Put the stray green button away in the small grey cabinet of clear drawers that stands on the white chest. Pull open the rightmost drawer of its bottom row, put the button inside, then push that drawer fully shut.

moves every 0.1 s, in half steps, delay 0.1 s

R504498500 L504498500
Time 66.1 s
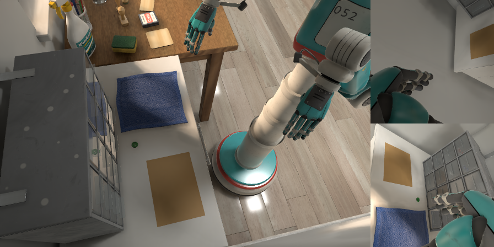C563 R515620369500600500446500416064t510492581i514569582m503570583r492570580l481569568e542587435 L561616311500600500554500584063t510508581i514431582m503430583r492430580l481431568e607618335

R504502500 L504502500
R502510500e502522498 L502510502e502508490
R502520502e506540496 L502520502e502520488
R504530502e506550496 L504530500e498532494
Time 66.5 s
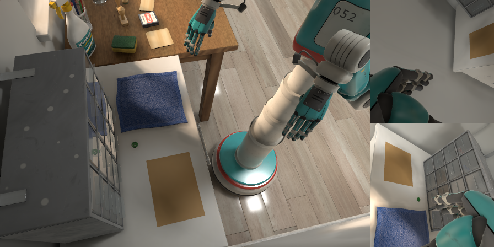C563 R515622369500600500446500416064t510492581i514569582m503570583r492570580l481569568e542589435 L561618311500600500554500584063t510508581i514431582m503430583r492430580l481431568e608619334

R504538500e504554496 L504538500e498540500
R502546500e504558494 L504548500e500546506
R502552502e506558494 L502552500e502548508
R504550502e506554496 L502550502e500546506
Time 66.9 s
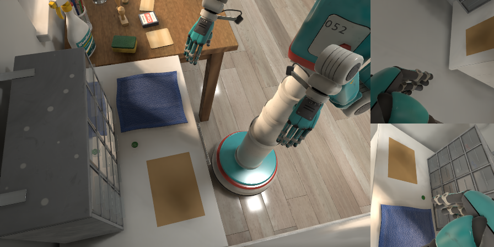C563 R515632369500600500446500416064t510492581i514569582m503570583r492570580l481569568e544600434 L561627311500600500554500584063t510508581i514431582m503430583r492430580l481431568e608628334

R504542500e502550496 L504544502e498544504
R504540500e502550496 L504540500e496542502
R504538500e502548496 L502538500e494540502
R502538500e502550496 L502538500e496540502
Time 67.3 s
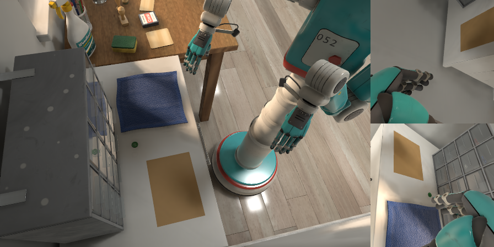C563 R515642369500600500446500416064t510492581i514569582m503570583r492570580l481569568e545612433 L561637311500600500554500584063t510508581i514431582m503430583r492430580l481431568e608638335

R502538502e504554494 L504538502e496540502
R502540502e506562490 L504540502e496542504
R502542500e508564488 L502542500e496542504
R502540500e504558490 L502540500e496540502
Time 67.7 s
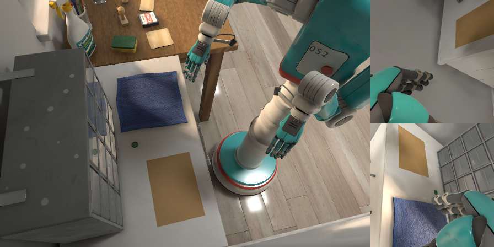C563 R515651370500600500446500416064t510492581i514569582m503570583r492570580l481569568e547624432 L561646311500600500554500584063t510508581i514431582m503430583r492430580l481431568e608647336

R502540500502500500500e502552492 L504540500e496542502
R502542500e498546494 L504540502e496542504
R502542500502500498500e498542496 L502540502e494542504
R502542502e498540498 L502538500e494540502
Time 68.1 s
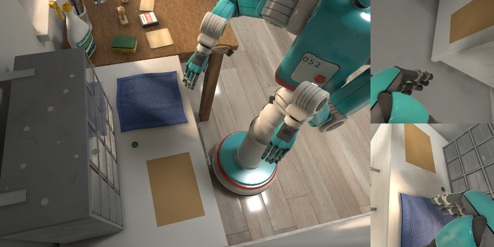C563 R514660369500600501446501416064t510492581i514569582m503570583r492570580l481569568e548635430 L561655311500600500554500584063t510508581i514431582m503430583r492430580l481431568e607656336

R502542502e498538498 L504538500e496542502
R502544500502500500500e498540498 L504540502e496542504
R504542500e496540496 L502540502e496542504
R502542500502500498500e496538498 L502540500e494542502
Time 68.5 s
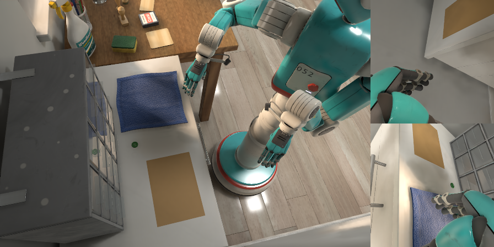C563 R514670369501600502446503416064t510492581i514569582m503570583r492570580l481569568e548644430 L561664311500600500554500584063t510508581i514431582m503430583r492430580l481431568e606665337

R502538500e494538498 L502538500e492540498
R502528500502500500500e492536498 L502530500502500500500e488536494
R504516500e494524498 L502518500e492522494
R502506500 Le496508498
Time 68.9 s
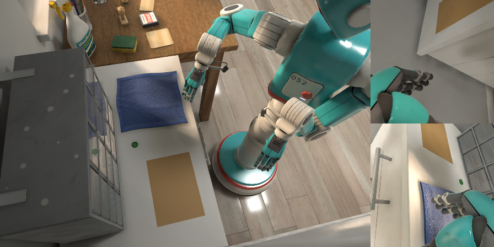C563 R514677369502600504446504416064t510492581i514569582m503570583r492570580l481569568e547652429 L561671311500600501554499584063t510508581i514431582m503430583r492430580l481431568e605674337

hold
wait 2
Rm500499500
Ri499500500m500487499r500493501l500499501
Rt500500499i497500499m500471490r500472496l501484505
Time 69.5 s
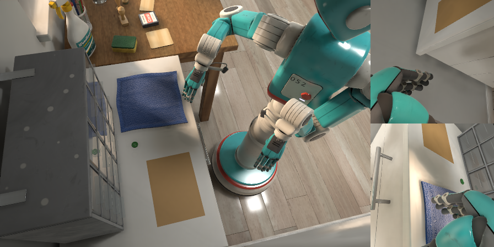C563 R514677369502600504446504416064t510492581i514569582m503569583r492570580l481569568e547653429 L561671311500600501554499584063t510508581i514431582m503430583r492430580l481431568e605675337

R504500502i496500498m501463475r501460481l504464497
Rt500500498i497500498m501472471r502465465l505459479
Rm501487478r502482467l504473470
Rl501492475
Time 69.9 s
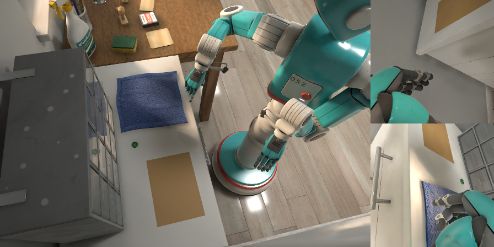C563 R514677369502600504446504416047t510493580i510568582m504530557r493527556l486528559e547653429 L561671311500600501554499584063t510508581i514431582m503430583r492430580l481431568e605675337

Rm501499495l500500488
hold
R498498500498504496500t500506497i500491494m500500498l500500498
R492496498492512492500t500512493i500489493m500500499
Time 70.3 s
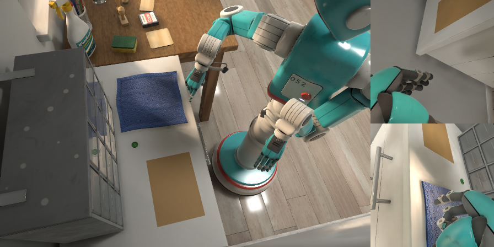C563 R514677369503600503445505416044t510494579i510567580m504529550r494526544l486526540e547653429 L561672311500600501554499584063t510508581i514431582m503430583r492430580l481431568e605675337

R478492495484526482500i500490493
R464488491475542473500t500509495i500491497
R452484489469554465500t500510498i500491499
R446484487465562459500t501512499i501489500
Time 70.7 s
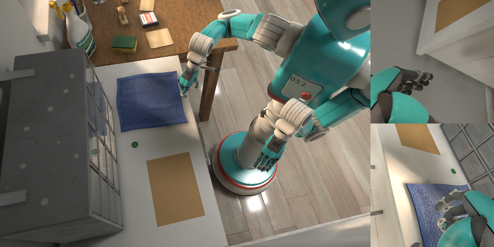C563 R508676367518598487428504431027t510506573i510555573m504529549r494526544l486526540e545655427 L561672311500600501554499584063t510508581i514431582m503430583r492430580l481431568e605675337

R446484487463564457500t500509498i501494498m500500499r500501499l500500499
R446484487463564457500t501502500i501495500r500501500
R446486487463566457500t500502500i501495499
R448490487463566457500t501510497i503485494m500500499r500500499l500500499
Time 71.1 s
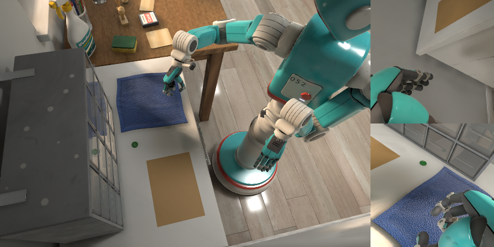C563 R495672363532577445406520474013t511515572i511545573m504529548r494527543l486526539e539660420 L561672311500600501554499584063t510508581i514431582m503430583r492430580l481431568e605675337

R450494487463566457500t500503499i500497499m500500501r499500500l501500500
R450498485461566457500t501511496i501492496m500500499r500500499l500500499
R450502485461566457500t500496502i498508504m500500501r500500501l500500501
R450506485463566455500i498507503
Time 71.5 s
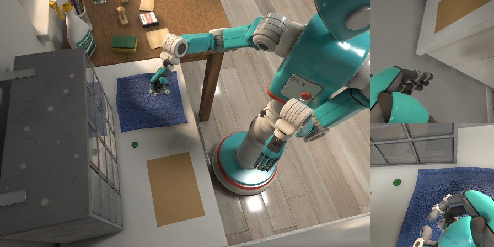C563 R484671360520551417411545506000t511523570i513537570m504529548r493527543l486526538e537663415 L561672311500600501554499584063t510508581i514431582m503430583r492430580l481431568e605675337

R452508485463566455500
R454512483463566457500
R454516481463566457500
R452518481463566457500
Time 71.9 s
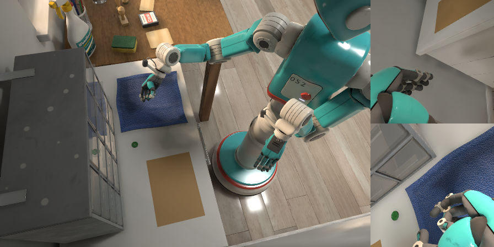C563 R472673356488524404440576527010t511517572i511545573m504529549r494527544l486526539e535667406 L561672311500600501554499584063t510508581i514431582m503430583r492430580l481431568e605675337

R452518481463566455500
R454518481461566455500
R456518481463562459500
R460516481467558463500
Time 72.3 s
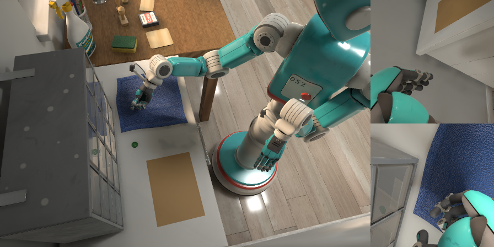C563 R460677351447508415482596521011t511517572i511545573m504529549r494527544l486526539e532669393 L561672311500600501554499584063t510508581i514431582m503430583r492430580l481431568e605675337

R470510485475546469500
R480506491483530478500
R490502496492516490500
hold
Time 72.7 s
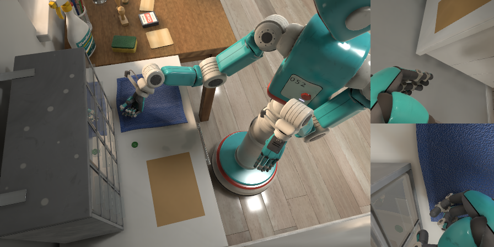C563 R453679349426509433506600506011t511517572i511545573m504529549r494527544l486526539e528667382 L561672311500600501554499584063t510508581i514431582m503430583r492430580l481431568e605675337

hold
R504498502500500500500
hold
hold
R506496502
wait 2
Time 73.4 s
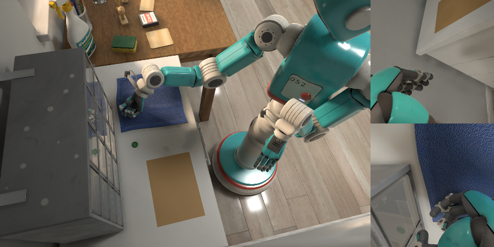C563 R453679349426509434507600506011t511517572i511545573m504529549r494527544l486526539e528667382 L561672311500600501554499584063t510508581i514431582m503430583r492430580l481431568e605675337

hold
R494502498
R482506496
R474504497
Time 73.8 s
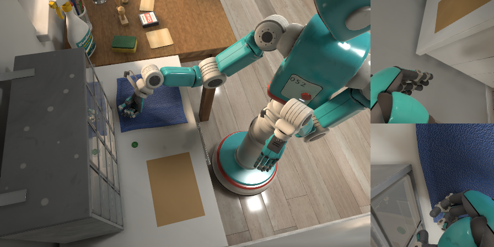C563 R451680349426509434506600506011t511517572i511545573m504529549r494527544l486526539e528666382 L561672311500600501554499584063t510508581i514431582m503430583r492430580l481431568e605675337

R470502495
R476500497
R486498498
hold
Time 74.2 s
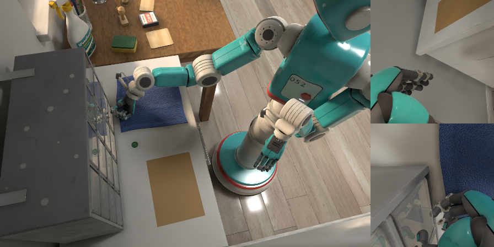C563 R445681348426509434506600506011t511517572i511545573m504529549r494527544l486526539e523661379 L561672311500600501554499584063t510508581i514431582m503430583r492430580l481431568e605675337

hold
hold
Rt500506500i500495500
hold
Ri500495500
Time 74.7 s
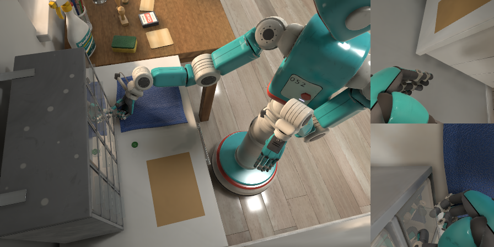C563 R445681348426509434506600506007t511519572i511543573m504529549r494527544l486526539e522660379 L561672311500600501554499584063t510508581i514431582m503430583r492430580l481431568e605675337

Ri501495500
Ri500495500
Rt500501500i501495500
Rt500502500i501495499
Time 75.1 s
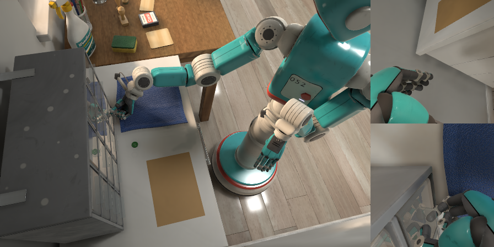C563 R445681348426509434506600506000t511523572i512537574m504529549r494527544l486526539e522660379 L561672311500600501554499584063t510508581i514431582m503430583r492430580l481431568e605675337

Rt500503500i501496499
Rt500504500i500499500
Rt500504500
Rt501504497i501494496
Rt502513491i503485488m500500498r500500498l500500498
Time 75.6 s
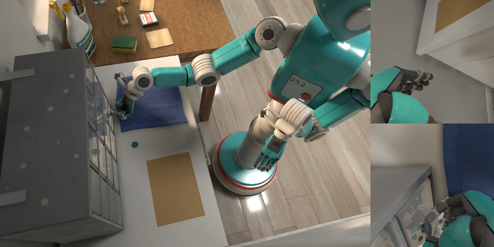C563 R445681348426509434506600506000t511526572i513535573m504529549r494527544l486526539e522660379 L561672311500600501554499584063t510508581i514431582m503430583r492430580l481431568e605675337

Rt504520483i505479479
Rt504521481i505479478m500500498l501500498
Rt505522481m500500498r500500498l501500498
Rm500500498
R508498502m500500498r500500498
R510498502m500500498r500500498l500500498
R518498504
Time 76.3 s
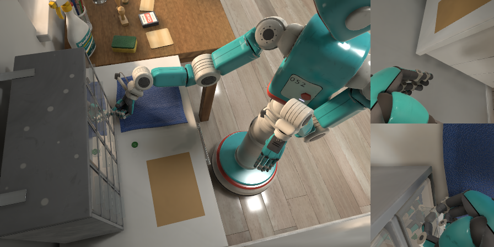C563 R445680348426509434506600506000t511526572i513535573m504529545r494527540l486526536e522660379 L561672311500600501554499584063t510508581i514431582m503430583r492430580l481431568e605675337

R532498507
R550498509m500500498r500500498l500501499
R568498512e547546527
R578498514498500500500e557546523
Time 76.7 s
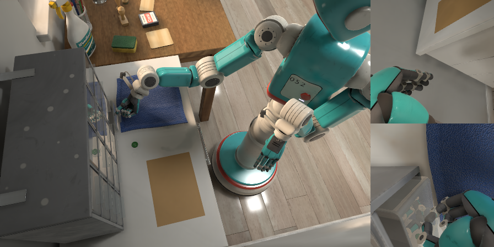C563 R452680349426509434506600506000t511527572i513535573m504529543r494527538l486527534e530668383 L561672311500600501554499584063t510508581i514431582m503430583r492430580l481431568e605675337

R582498516e566544504
R576498514e562536494
R564498512
R546498509
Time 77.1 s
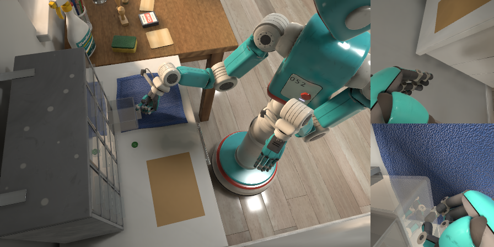C563 R467680352425508434507600505000t511527572i513535573m504529542r494527537l486527534e540675384 L561672311500600501554499584063t510508581i514431582m503430583r492430580l481431568e605675337

R528498503
R514498502
R508500500
hold
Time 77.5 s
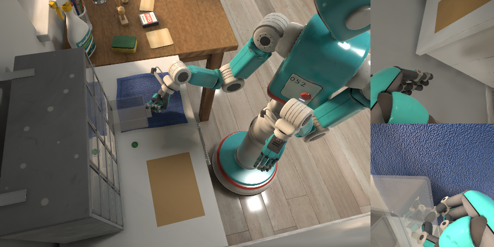C563 R473680354425508434506600505000t511527572i513535573m504529542r494527537l486527534e546678385 L561672311500600501554499584063t510508581i514431582m503430583r492430580l481431568e605675337

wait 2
Rt502512491i502486490
Rt500501500i500499500
R502498498t500498500i500502500
Rt500496500i500505500
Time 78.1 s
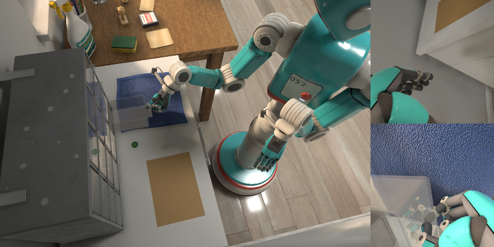C563 R473681353426508434507600505000t511525572i513535574m504529542r494527537l486527534e546678385 L561672311500600501554499584063t510508581i514431582m503430583r492430580l481431568e605675337

Rt500493500i499508499m500500502r500500501l500500501
Rm500500504r500501503l500500502
Rt500497500i499503500r500500503l500499502
Rt500498500m500500504l500499504
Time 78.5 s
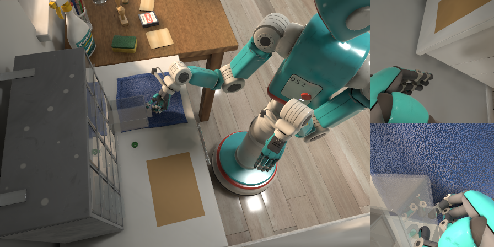C563 R473680353426508434507600505006t511520572i512543573m504529545r494527539l486527535e546678385 L561672311500600501554499584063t510508581i514431582m503430583r492430580l481431568e605675337

R508498502502498500500t500497500i500501500m500500503l500499503
R516496504504496502500t500498500r500500501l500500501
R526490501512484508500t500499500l500500501
R534480495526466517500r500500501
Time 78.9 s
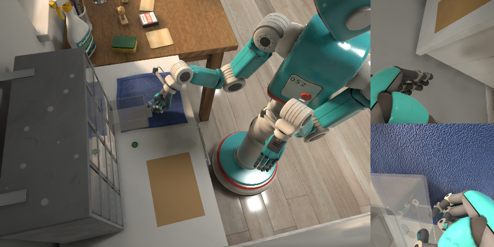C563 R475680354427509432505600508009t511518572i512543573m504529548r494527541l486526538e547678386 L561672311500600501554499584063t510508581i514431582m503430583r492430580l481431568e605675337

R532470485539450525500t499492500i499508500r500500503
R521464473547440529500
R513462466551436529500
R511460464553436531500i499503500
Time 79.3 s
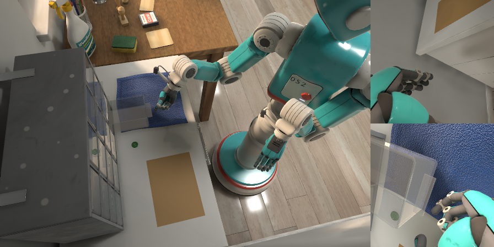C563 R481674349455522414479592534019t510511572i511550573m504529549r494527544l486526539e544676392 L561672311500600501554499584063t510508581i514431582m503430583r492430580l481431568e605675337

R511460464553436531500
R511460462551434531500
R507464462551434531500e434442502
R501468464551434531500
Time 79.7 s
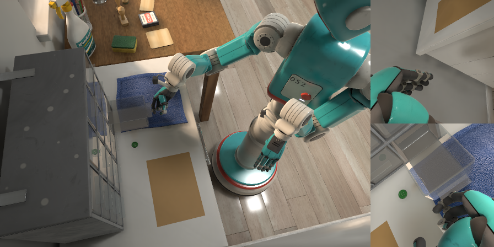C563 R484667340490551414440566546021t510510572i510552573m504529549r494527544l486526539e530667395 L561672311500600501554499584063t510508581i514431582m503430583r492430580l481431568e605675337

R491478468551436531500
R483488468551436531500
R475496469551434531500
R471500469551434531500
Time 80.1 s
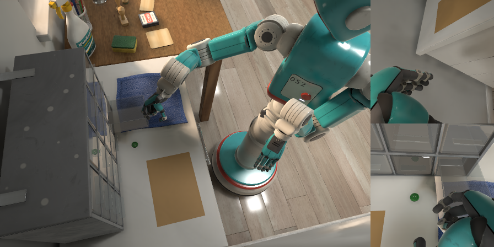C563 R481664334511580441410533528021t510510572i510552573m504529549r494527544l486526539e519655392 L561672311500600501554499584063t510508581i514431582m503430583r492430580l481431568e605675337

R469504471551434531500
R471510471551434531500
R471526473549438529500
R469548479543446527500
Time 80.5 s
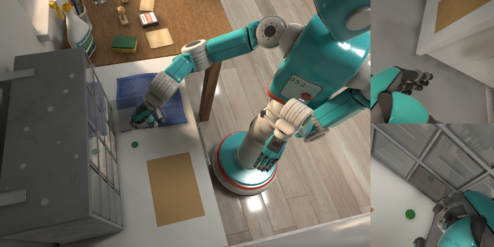C563 R473668327509599487402506483021t510510572i510552573m504529549r494527544l486526539e514647381 L561672311500600501554499584063t510508581i514431582m503430583r492430580l481431568e605675337

R474564487533460521500
R480568495520474513500
R486558500512484508500
R492540502506492504500
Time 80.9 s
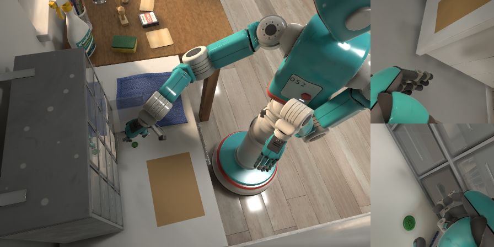C563 R467682326498600506408500462021t510510572i510552573m504529549r494527544l486526539e516649376 L561672311500600501554499584063t510508581i514431582m503430583r492430580l481431568e605675337

R498522502502496502500
R502508502
hold
R504498502500500500500
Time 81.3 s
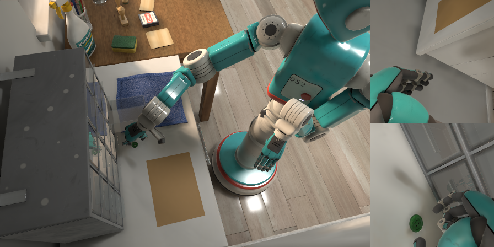C563 R466685326497600507408500460021t510510572i510552573m504529549r494527544l486526539e516650375 L561672311500600501554499584063t510508581i514431582m503430583r492430580l481431568e605675337

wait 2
R504496502500496500500
R504496502500488500500
R506496502500480500500
R506496504498474502500
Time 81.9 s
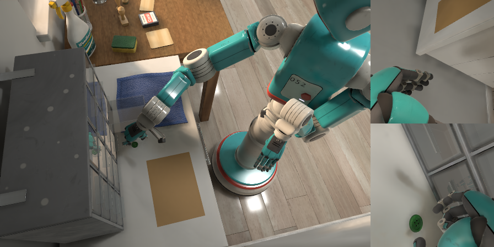C563 R466685326497600507411500454021t510510572i510552573m504529549r494527544l486526539e516649376 L561672311500600501554499584063t510508581i514431582m503430583r492430580l481431568e605675337

R506496504498478502500
R504498504500484500500
R498510500
R494522498
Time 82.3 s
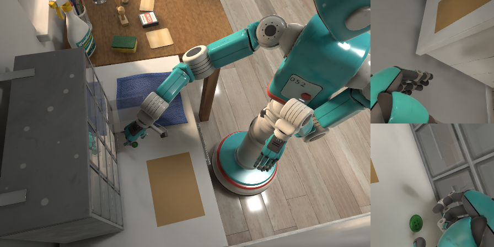C563 R467685327496600506418500443021t510510572i510552573m504529549r494527544l486526539e516649378 L561672311500600501554499584063t510508581i514431582m503430583r492430580l481431568e605675337

R492526498
R494524500
R498518502
R502510502
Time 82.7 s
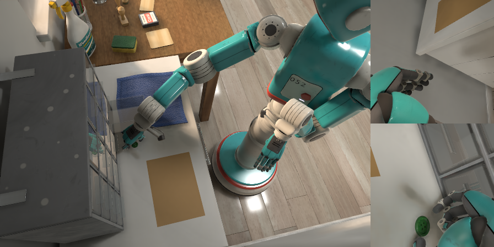C563 R464691326496600506419500442021t510510572i510552573m504529549r494527544l486526539e517650374 L561672311500600501554499584063t510508581i514431582m503430583r492430580l481431568e605675337

R504504502
hold
hold
hold
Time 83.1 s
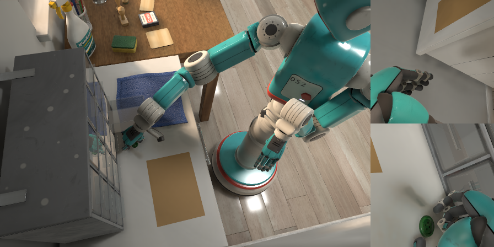C563 R464692326496600505419500442021t510510572i510552572m504529549r494527544l486526539e517650373 L561672311500600501554499584063t510508581i514431582m503430583r492430580l481431568e605675337

Rt501506500i501495501
hold
hold
Rt500504500i500495500
Ri500495500
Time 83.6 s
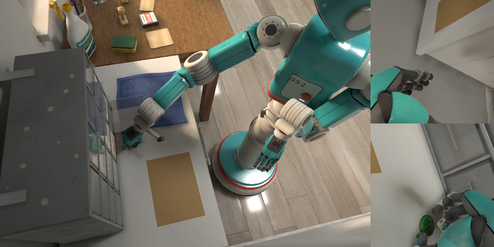C563 R464692326496600505419500442015t511515572i511549572m504529549r494527544l486526539e517650373 L561672311500600501554499584063t510508581i514431582m503430583r492430580l481431568e605675337

hold
Rt500502500i500496501
Rt500499500i500499500
Rt500503499i500496499m500500499r500500498l500500499
Rm500500498
R506498502t501505499i501495499l501500498
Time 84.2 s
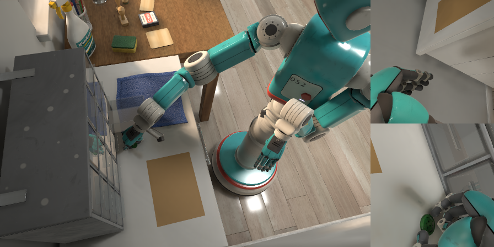C563 R464692326496600505419500442011t511517572i511545572m504529548r494527543l486526538e517650373 L561672311500600501554499584063t510508581i514431582m503430583r492430580l481431568e605675337

R506492502m500500498r500500498
R506484502i501495499m500500498
R504480502t500505498m500500498r499500498l500500498
R504478504t500506498i500495498m500500498
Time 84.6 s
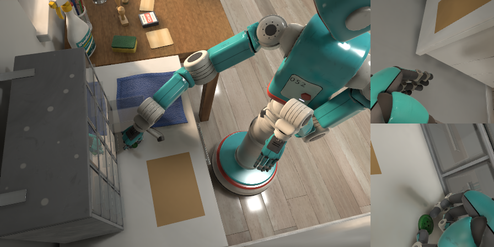C563 R464691326496600506419500442010t511517572i512544573m504529546r494527541l486526537e517650374 L561672311500600501554499584063t510508581i514431582m503430583r492430580l481431568e605675337

R504478502
R506480502i501494498m500500498r500500498l500501499
R504486502
hold
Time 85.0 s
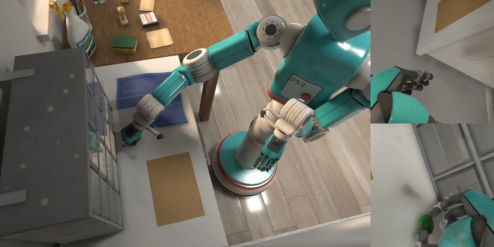C563 R464687326496600506419500442010t511517572i511544573m504529544r493526540l486526535e516649375 L561672311500600501554499584063t510508581i514431582m503430583r492430580l481431568e605675337

R504496502
hold
R506496502
R506486502
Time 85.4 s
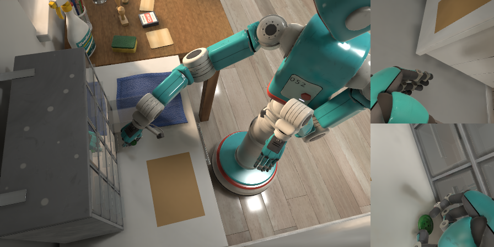C563 R464686326496600506419500442010t511517572i512544573m504529543r493527538l486527535e516649375 L561672311500600501554499584063t510508581i514431582m503430583r492430580l481431568e605675337

R506470502
R506446502502498502500
R506430508
R503432530504498504500
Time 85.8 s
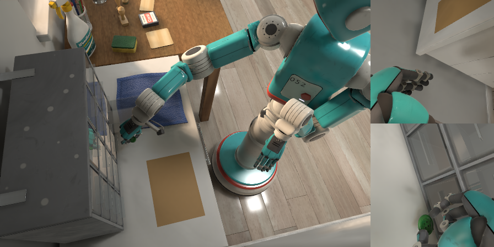C563 R464678326495600507419500441010t511517572i512544573m504529543r493527538l486527535e515647376 L561672311500600501554499584063t510508581i514431582m503430583r492430580l481431568e605675337

R495446556
R488470580504500502500
R482492590504500504500
R484518582504498504500
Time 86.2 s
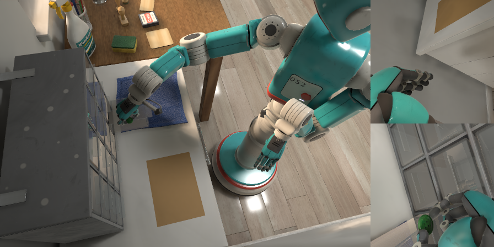C563 R462669339493599509419500441010t511517572i512544573m504529543r493527538l486527535e512643386 L561672311500600501554499584063t510508581i514431582m503430583r492430580l481431568e605675337

R488540564e505494546
R495558538502500502500
R500568514
R504562502
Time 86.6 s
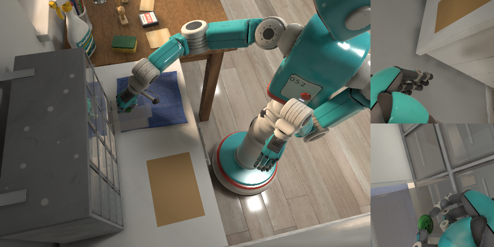C563 R459681351491599511420500440010t511517572i512544573m504529543r493527538l486527535e514644396 L561672311500600501554499584063t510508581i514431582m503430583r492430580l481431568e605675337

R504548500
R504528502
R504512502
hold
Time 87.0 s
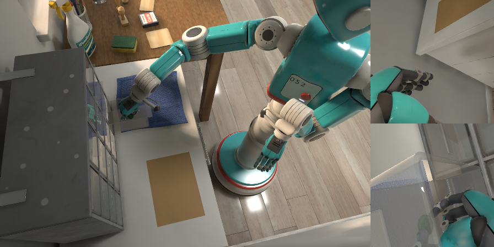C563 R459688351491599511420500440010t511517572i512544573m504529543r493527538l486527535e515647395 L561672311500600501554499584063t510508581i514431582m503430583r492430580l481431568e605675337

R504500500
hold
hold
Rt501503499i500497499
Rt501500500i500499500
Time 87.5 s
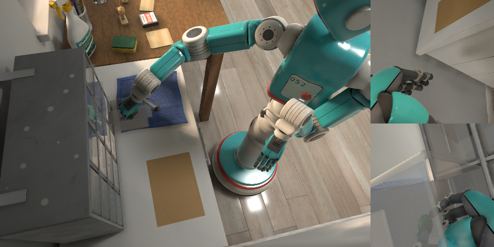C563 R459688351491599511420500440010t511517572i512544573m504529543r493527538l486527535e515647395 L561672311500600501554499584063t510508581i514431582m503430583r492430580l481431568e605675337

Rt500498500i500502500
Rt500495500i500505500
hold
Rt499497500m500500501r500500501l500500501
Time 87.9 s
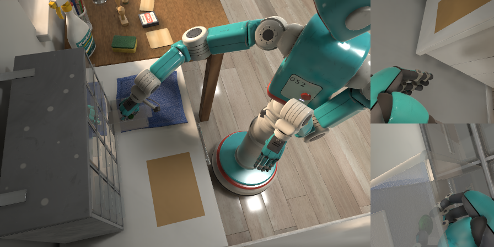C563 R459688351491599511420500440013t511515572i511546573m504529543r493527538l486527535e515647395 L561672311500600501554499584063t510508581i514431582m503430583r492430580l481431568e605675337

Ri499502500m500500503r500500503
Rm500500504l501498502
R504488502t500499500i499502500m500500504r500499502l501498502
R504472502i500501500m500500503r500500501l500499502
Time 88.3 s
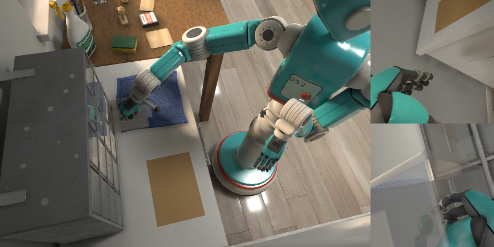C563 R459688351491599511420500440017t510512572i511549573m504529546r493526541l486526536e515646395 L561672311500600501554499584063t510508581i514431582m503430583r492430580l481431568e605675337

R504448502m500500502r500500501
R504420502r500500501l500500501
R522418509494500502500r500500501
R553436523486500508500r500500501l500500501
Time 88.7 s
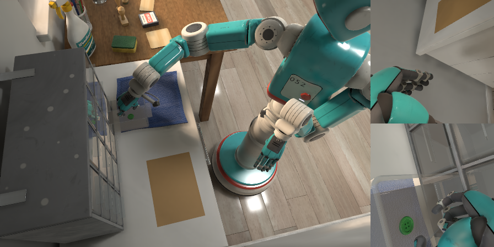C563 R459676351491599510420499440019t510511572i511550573m504529548r494526542l486525538e514640399 L561672311500600501554499584063t510508581i514431582m503430583r492430580l481431568e605675337

R575460528480500512500
R585482522478498511500e521352551
R589498522480496507500e527392527
R583516530480498507500
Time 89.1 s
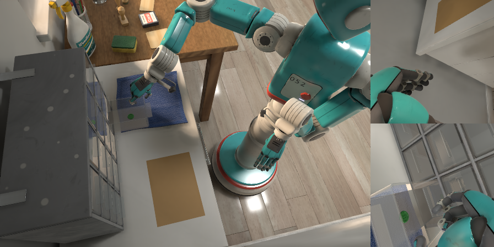C563 R472669355484599499421486441019t510511572i511550573m504529548r494526543l486525539e517619411 L561671311500600501554499584063t510508581i514431582m503430583r492430580l481431568e605675337

R577538528480498506500
R554562519484500504500
R522584507
R488572496498500500500
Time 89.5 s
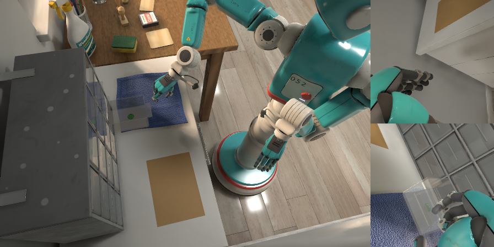C563 R487676360480597485422475442019t510511572i511550573m504529548r494526543l486525539e521615417 L561672311500600501554499584063t510508581i514431582m503430583r492430580l481431568e605675337

R460540491
R436514488
R422502486
R414498484
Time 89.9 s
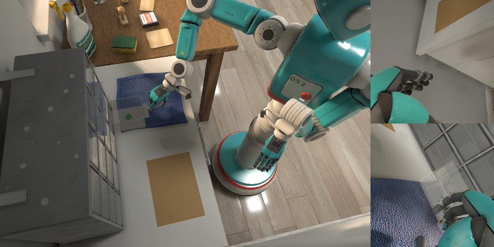C563 R479687358480597485422475442019t510511572i511550573m504529548r494526543l486525539e517625413 L561672311500600501554499584063t510508581i514431582m503430583r492430580l481431568e605675337

R412498484
R422498484
R438498488
R458496491
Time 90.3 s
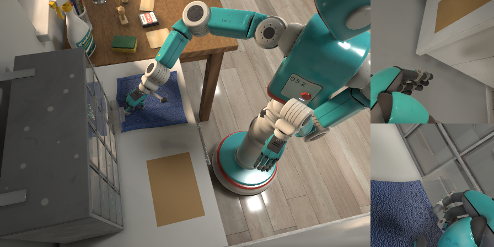C563 R458687354480597484422474443019t510511572i511550573m504529548r494526543l486525539e514636403 L561672311500600501554499584063t510508581i514431582m503430583r492430580l481431568e605675337

R480496497
R496496500
Ri499504500
R500500500i498506500
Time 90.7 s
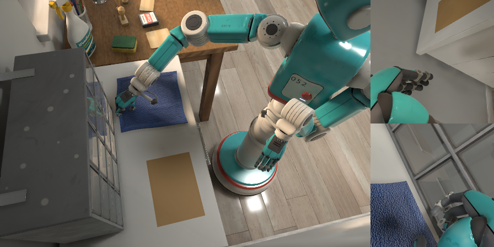C563 R454687353479596484423474442017t510511572i512546572m504529548r494526543l486525539e513637399 L561672311500600501554499584063t510508581i514431582m503430583r492430580l481431568e605675337

Ri498507501
Ri497509501 L502500500
Rt500501500
R508498504t499491501i496523500
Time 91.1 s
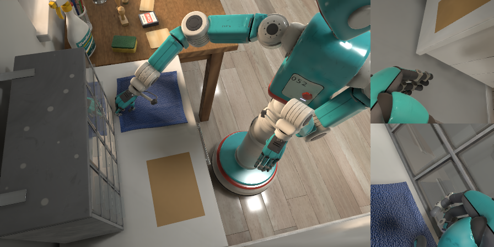C563 R454687352479596484423473442016t510511572i511545572m504529548r494526543l486525539e513637399 L561672311500600501554499584063t510508581i514431582m503430583r492430580l481431568e605675337

R520492507t499487503i496529500
R540476511i497529498
R558454513i498523496
R568436514i501507498
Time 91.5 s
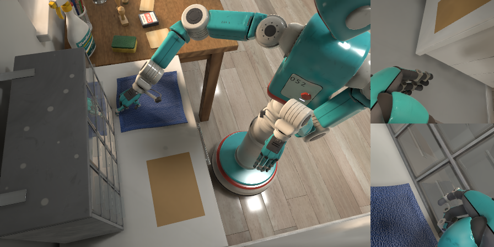C563 R459684354479597484423474442041t509500575i508573573m504529548r494526543l486525539e514634404 L561672311500600501554499584063t510508581i514431582m503430583r492430580l481431568e605675337

R566424514i502491503
R552436511i502486504
R536456507
R520476504
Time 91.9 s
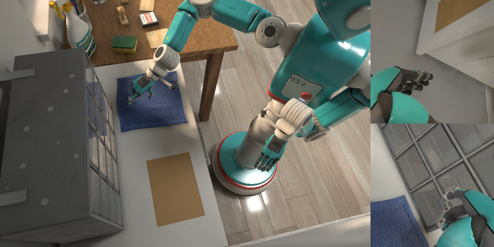C563 R471669356479597485422474443039t509499575i510565575m504529548r494526543l486525539e519621415 L561672311500600501554499584063t510508581i514431582m503430583r492430580l481431568e605675337

hold
Ri500499500
hold
hold
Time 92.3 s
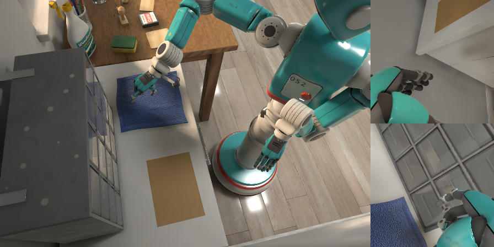C563 R471668356480597485422474442038t509499575i510564575m504529548r494526543l486525539e519620415 L561672311500600501554499584063t510508581i514431582m503430583r492430580l481431568e605675337

hold
hold
hold
hold
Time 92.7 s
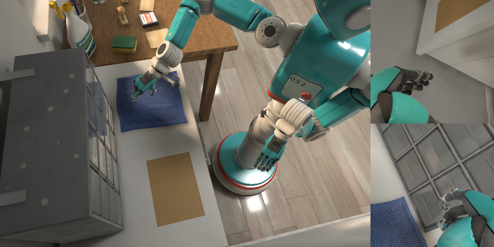C563 R471668356480597485422474442038t509499575i510563575m504529548r494526543l486525539e519620415 L561672311500600501554499584063t510508581i514431582m503430583r492430580l481431568e605675337

hold
hold
hold
hold
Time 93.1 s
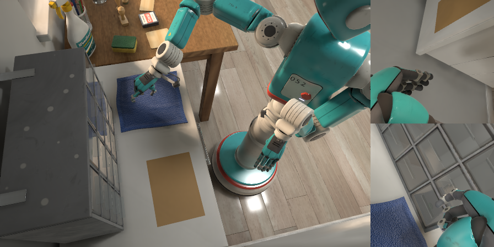C563 R471668356480597485422474442038t510499575i510563575m504529548r494526543l486525539e519620415 L561672311500600501554499584063t510508581i514431582m503430583r492430580l481431568e605675337

done
